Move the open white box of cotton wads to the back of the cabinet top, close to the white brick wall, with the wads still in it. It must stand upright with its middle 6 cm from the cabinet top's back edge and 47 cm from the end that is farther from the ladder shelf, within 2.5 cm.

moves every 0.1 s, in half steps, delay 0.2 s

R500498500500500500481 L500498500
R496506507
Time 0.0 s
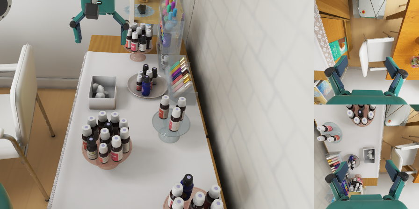C542 R473588400500600500400500495096e445533334 L365598412500600500400500495096e320536356

R488518518498500499462
R477534530496500499500
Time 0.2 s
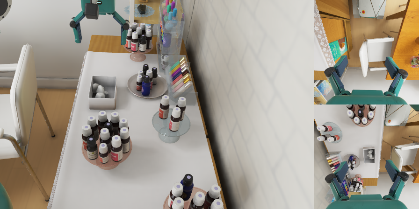C542 R472589401500600500400500495093e445533334 L365598412500600500400500495096e320536356

R469550542493500500460
R466562550490500500462
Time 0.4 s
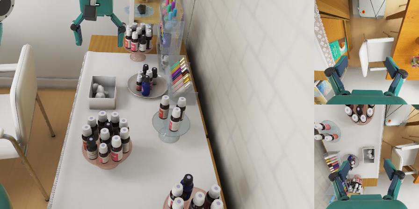C542 R470592404500600498400500495077e446534337 L365598412500600500400500495096e320536356

R465570551490500500460
R466574547488502499471
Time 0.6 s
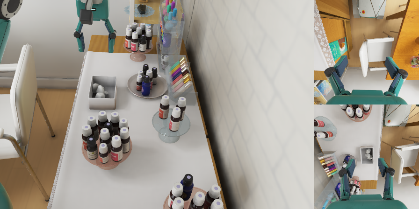C542 R466599410500600494400500494048e446536344 L365598412500600500400500495096e320536356

R469578539488502499500
R474580531491500499500
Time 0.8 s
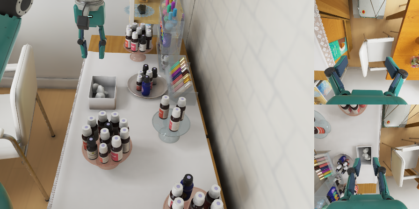C542 R462610416500599488400500495019e447539351 L365598412500600500400500495096e320536356

R478582521493500500500
R485570512494500501500
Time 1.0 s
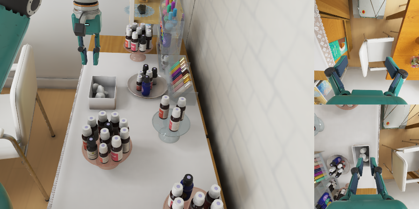C542 R459619419501599485400500495019e447542358 L365598412500600500400500495096e320536356

R493554500
R498530496
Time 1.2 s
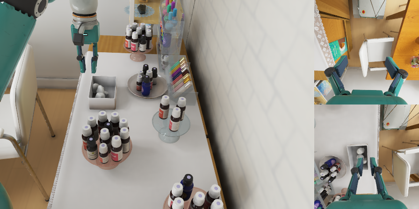C542 R458627420500598482400499495019e447545363 L365598412500600500400500495096e320536356

R501510496501500498500
R501498498
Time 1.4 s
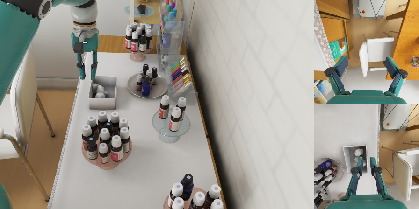C542 R457629420500598482400499495019e448546363 L365598412500600500400500495096e320536356

hold
hold
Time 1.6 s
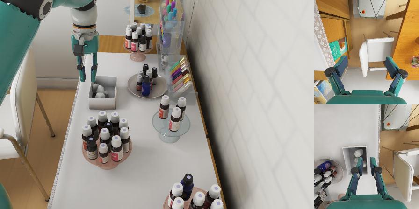C542 R458630420501598483400500495019e448546363 L365598412500600500400500495096e320536356

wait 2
R499494497
hold
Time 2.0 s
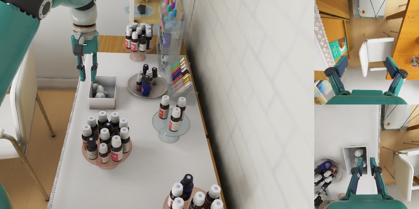C542 R458629420501599483400500495019e448546363 L365598412500600500400500495096e320536356

hold
R500498500
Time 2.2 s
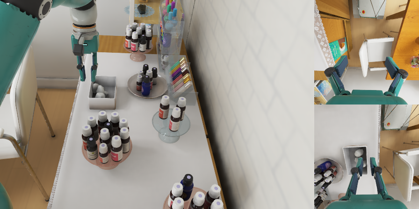C542 R458629420501599483400500495019e447546363 L365598412500600500400500495096e320536356

hold
R501504498
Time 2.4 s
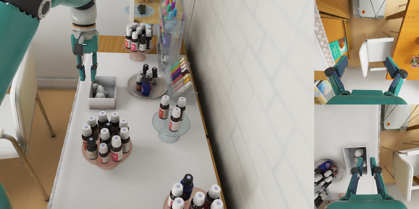C542 R457629420501599483400500495019e447546363 L365598412500600500400500495096e320536356

R501524496
R500544493500502500500
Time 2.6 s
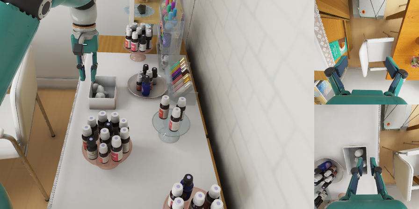C542 R458629420501599483400500495019e448546363 L365598412500600500400500495096e320536356

R501554491
R501552491
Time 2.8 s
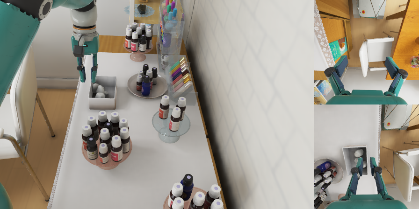C542 R458634419501598483400500496019e448547364 L365598412500600500400500495096e320536356

R501544491
R500534493
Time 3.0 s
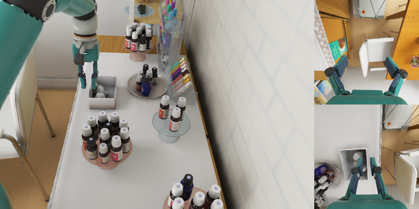C542 R458639419501598483400500496019e449549366 L365598412500600500400500495096e320536356

R499526494
R499518494
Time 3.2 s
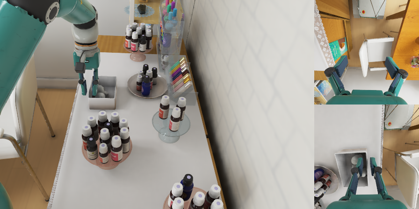C542 R458644418501598483400500496019e450550367 L365598412500600500400500495096e320536356

R501508496
hold
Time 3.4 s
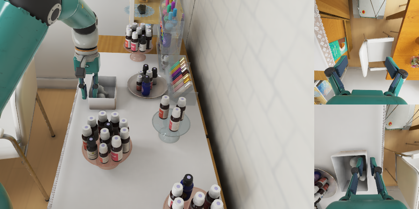C542 R458647417501598483400500496019e450550367 L365598412500600500400500495096e320536356

hold
R500498500499500502481
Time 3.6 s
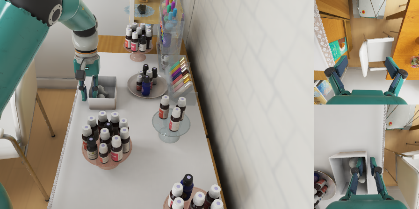C542 R458648417501599483400500496019e450551367 L365598412500600500400500495096e320536356

hold
hold
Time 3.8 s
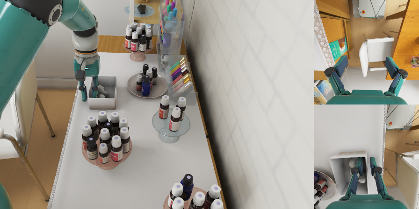C542 R458647417500598483400500496019e450551367 L364598412500600500400500495096e320536356

hold
hold
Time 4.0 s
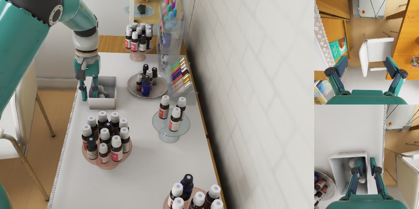C542 R458648417500598482400499496007e450551367 L365598412500600500400500495096e320536356

hold
hold
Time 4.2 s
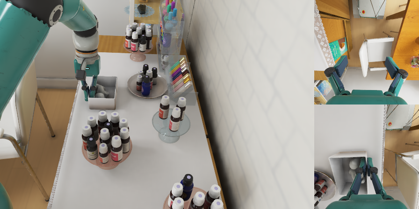C542 R458648417500598482400499496002e450551367 L365598412500600500400500495096e320536356

hold
hold
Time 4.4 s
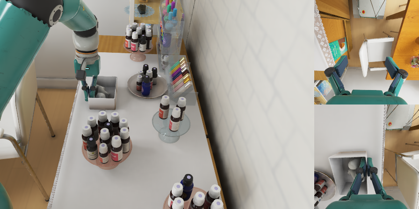C542 R458648417500598482400499496002e450551367 L365598412500600500400500495096e320536356

hold
R501476498
R501452498
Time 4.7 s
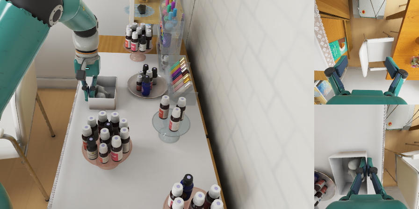C542 R458648417500598482400499496002e450551367 L365598412500600500400500495096e320536356

R501424498 L499496497
R502404497500502500500
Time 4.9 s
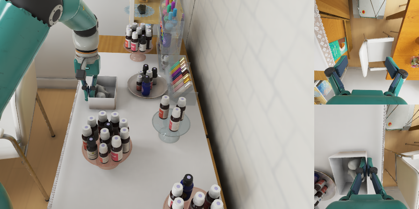C542 R458645417500598482400499496002e450549366 L365598412500600500400500495096e320536356

R511394488500504500500
R521396476500506500500
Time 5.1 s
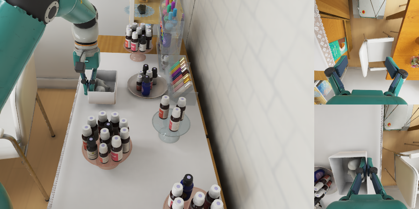C542 R458633417500598483400499497002e448546362 L365598412500600500400500495096e320536356

R539408461500508500500
R552422448500510500500
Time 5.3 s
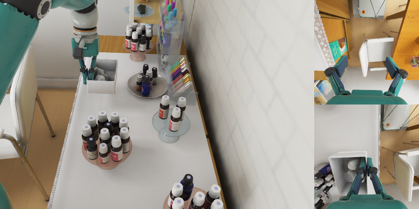C542 R459624415500599483400499498002e448542357 L364598412500600500400500495096e320536356

R564438437498512499500
R571452430498512499500
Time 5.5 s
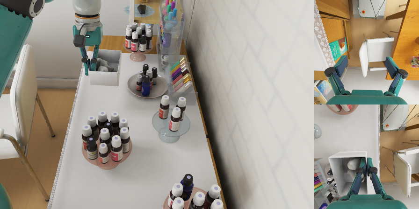C542 R464615411499599483400499501002e448540351 L364598412500600500400500495096e320536356

R575468425498510499500
R576478423498510499500
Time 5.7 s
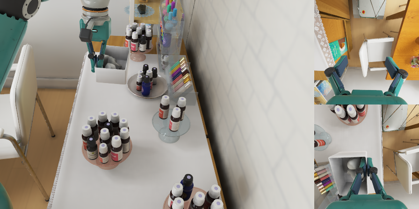C542 R473608401498599483400499507002e449538345 L365598412500600500400500495096e320536356

R579488423500510500500
R579492423500510500500
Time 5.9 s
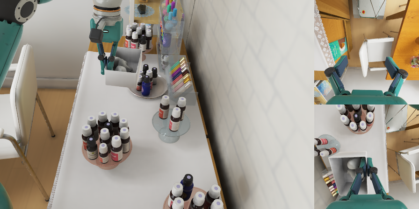C542 R482605393497598483401499511002e450537340 L365598412500600500400500495096e320536356

R579496423498512499500
R579498423499512497500
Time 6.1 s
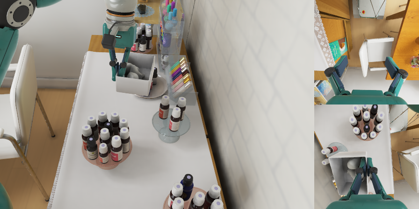C542 R488605387496599483401499514002e451536336 L364598412500600500400500495096e320536356

R579498423499510497500
R579498423498510499500
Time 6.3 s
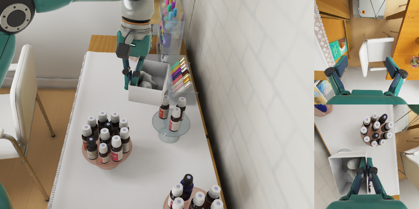C542 R497605378495598483402499519002e452536334 L365598412500600500400500495096e320536356

R580500424498510499500
R580504424498510499500
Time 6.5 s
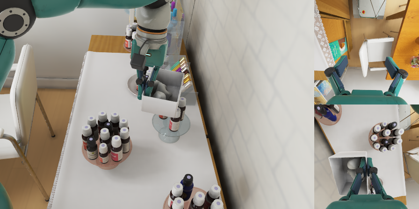C542 R505605370495599484403499522002e454537333 L364598412500600500400500495096e320536356

R575512428499508497500
R568524435
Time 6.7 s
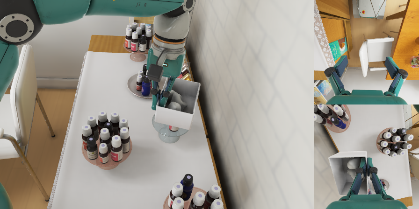C542 R514605361494598484404499526002e458539332 L365598412500600500400500495096e320536356

R547534455498502499500
R526538476
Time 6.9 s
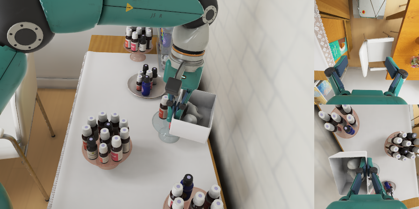C542 R522607353494599484404499529002e462542332 L365598412500600500400500495096e320536356

R510524492
hold
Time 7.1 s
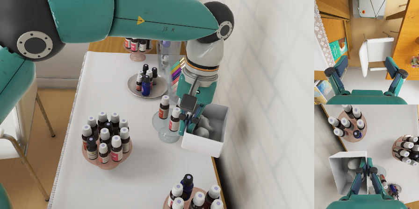C542 R526612349494598483404499530002e464544332 L365598412500600500400500495096e320536356

hold
hold
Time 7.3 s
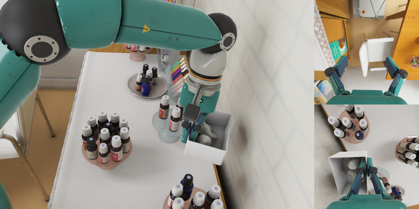C542 R527613349494598483404499529002e464544332 L365598412500600500400500495096e320536356

hold
hold
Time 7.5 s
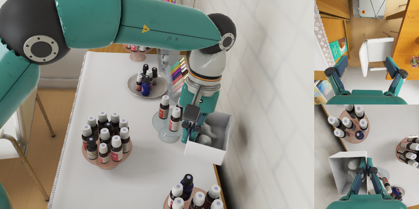C542 R527613349494598483404499529002e464544332 L365598412500600500400500495096e320536356

hold
R500500500
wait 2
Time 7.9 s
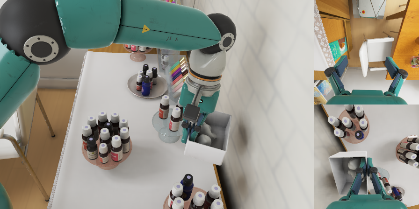C542 R527613349494598483404499529002e464544332 L365598412500600500400500495096e320536356

hold
R501516503501498498500
R502536508
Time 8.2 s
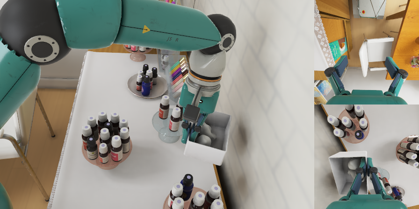C542 R527613349494598483404499529002e464544332 L365598412500600500400500495096e320536356

R503556507
R502570504
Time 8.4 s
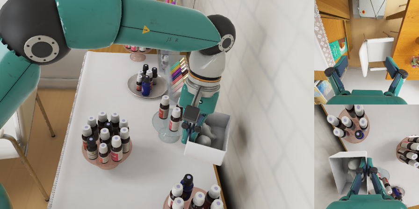C542 R527616349495599484404500529002e465545332 L364598412500600500400500495096e320536356

R500572500
R500566500
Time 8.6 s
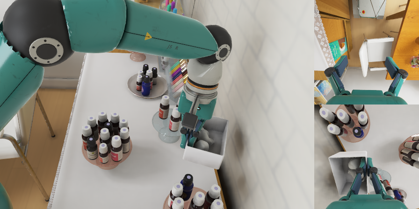C542 R527623350495598483404500529002e467546333 L365598412500600500400500495096e320536356

R501556498
R501548498
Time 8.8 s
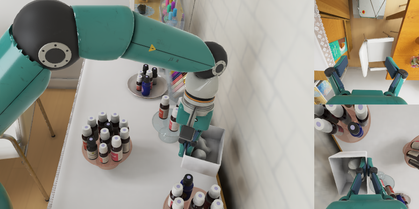C542 R527631350495598484404500529002e469548334 L365598412500600500400500495096e320536356

R500540500
R500534500
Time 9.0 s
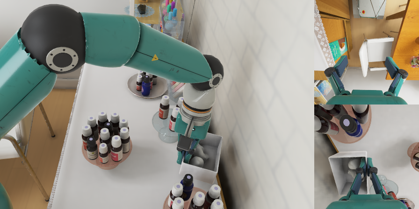C542 R527637350495598484404500529002e471550334 L365598412500600500400500495096e320536356

R498526499
R498522499
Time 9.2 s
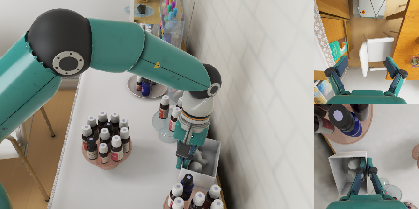C542 R527643350495598484404500529002e472551335 L365598412500600500400500495096e320536356

R500516500
R500512500
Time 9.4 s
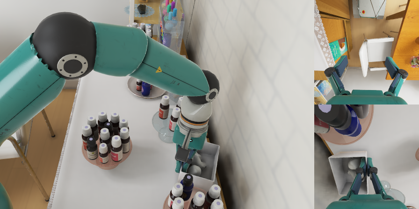C542 R527645350495598484404500529002e473552335 L365598412500600500400500495096e320536356

R500506500
hold
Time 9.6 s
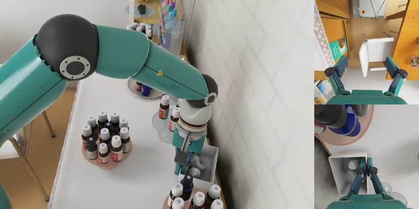C542 R527647350495599484404500529002e473553335 L365598412500600500400500495096e320536356

hold
R500498500500500500512
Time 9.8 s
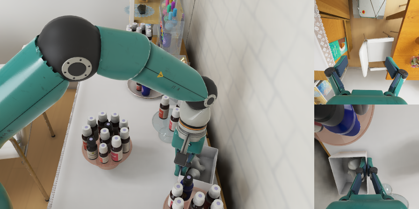C542 R527648350495599484404500529002e473553336 L364598412500600500400500495096e320536356

hold
hold
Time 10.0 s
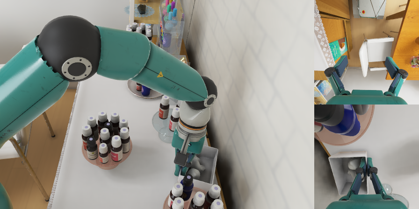C542 R527648350495598483404500529002e473553336 L365598412500600500400500495096e320536356

hold
R499494497
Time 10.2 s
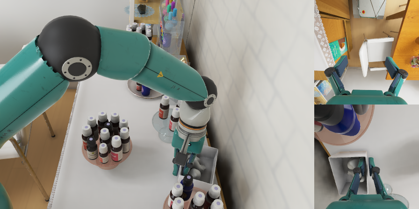C542 R527648350495598483404500529018e473553336 L365598412500600500400500495096e320536356

R499476497
R498454496
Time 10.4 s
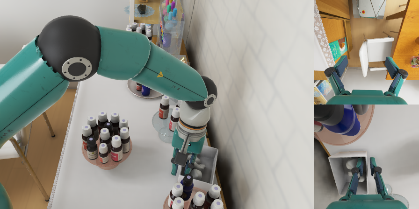C542 R527647350495599483404500529018e473553335 L365598412500600500400500495096e320536356

R493428496
R487412494
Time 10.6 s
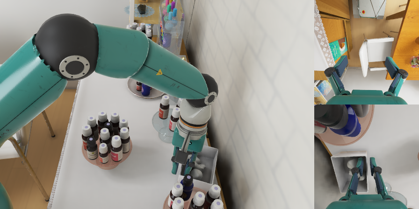C542 R527643350495599483404500529018e472551335 L365598412500600500400500495096e320536356

R470410494
R452416496
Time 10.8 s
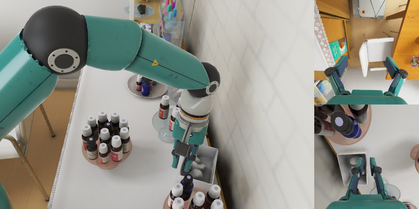C542 R525631349496599484404500529018e468547333 L365598412500600500400500495096e320536356

R439426497499500502500
R433436498
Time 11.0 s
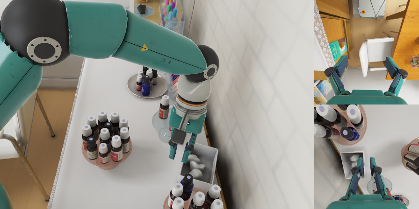C542 R519622349496599484404500529018e462542331 L365598412500600500400500495096e320536356

R442450500
R456464501
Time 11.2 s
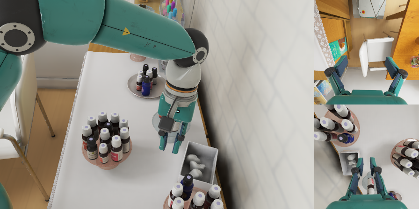C542 R513617349495598483404500528018e455537328 L364598412500600500400500495096e320536356

R476480500
hold
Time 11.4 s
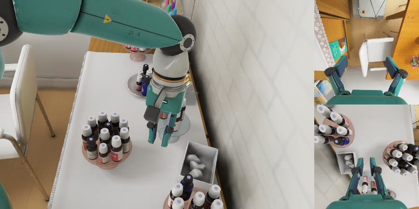C542 R508613349495598483404500528018e450534327 L364598412500600500400500495096e320536356

hold
hold
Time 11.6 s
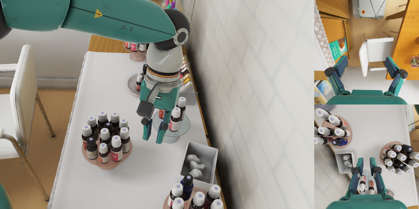C542 R507613349495598483404500528018e450534326 L364598412500600500400500495096e320536356

hold
hold
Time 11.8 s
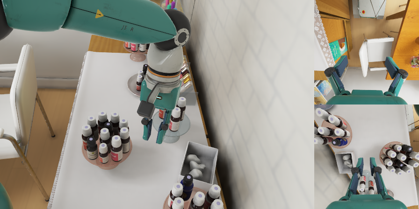C542 R507613349495598483404500528018e450534326 L365598412500600500400500495096e320536356

hold
hold
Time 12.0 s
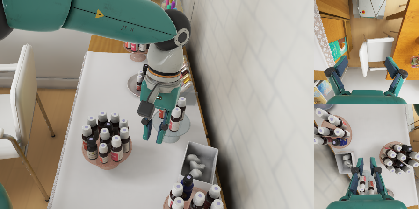C542 R507613349495598483404500529018e450534326 L365598412500600500400500495096e320536356

hold
hold
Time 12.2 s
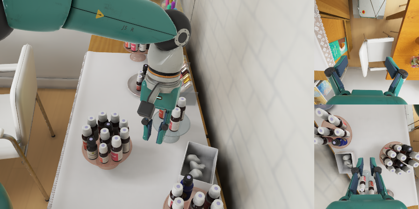C542 R507613349495598483404500529018e450534326 L365598412500600500400500495096e320536356

hold
hold
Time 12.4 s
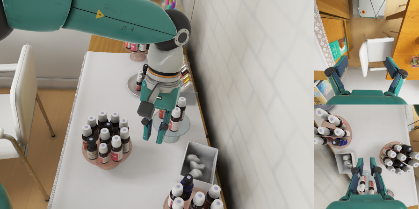C542 R507613349495598483404500529018e450534326 L365598412500600500400500495096e320536356

done
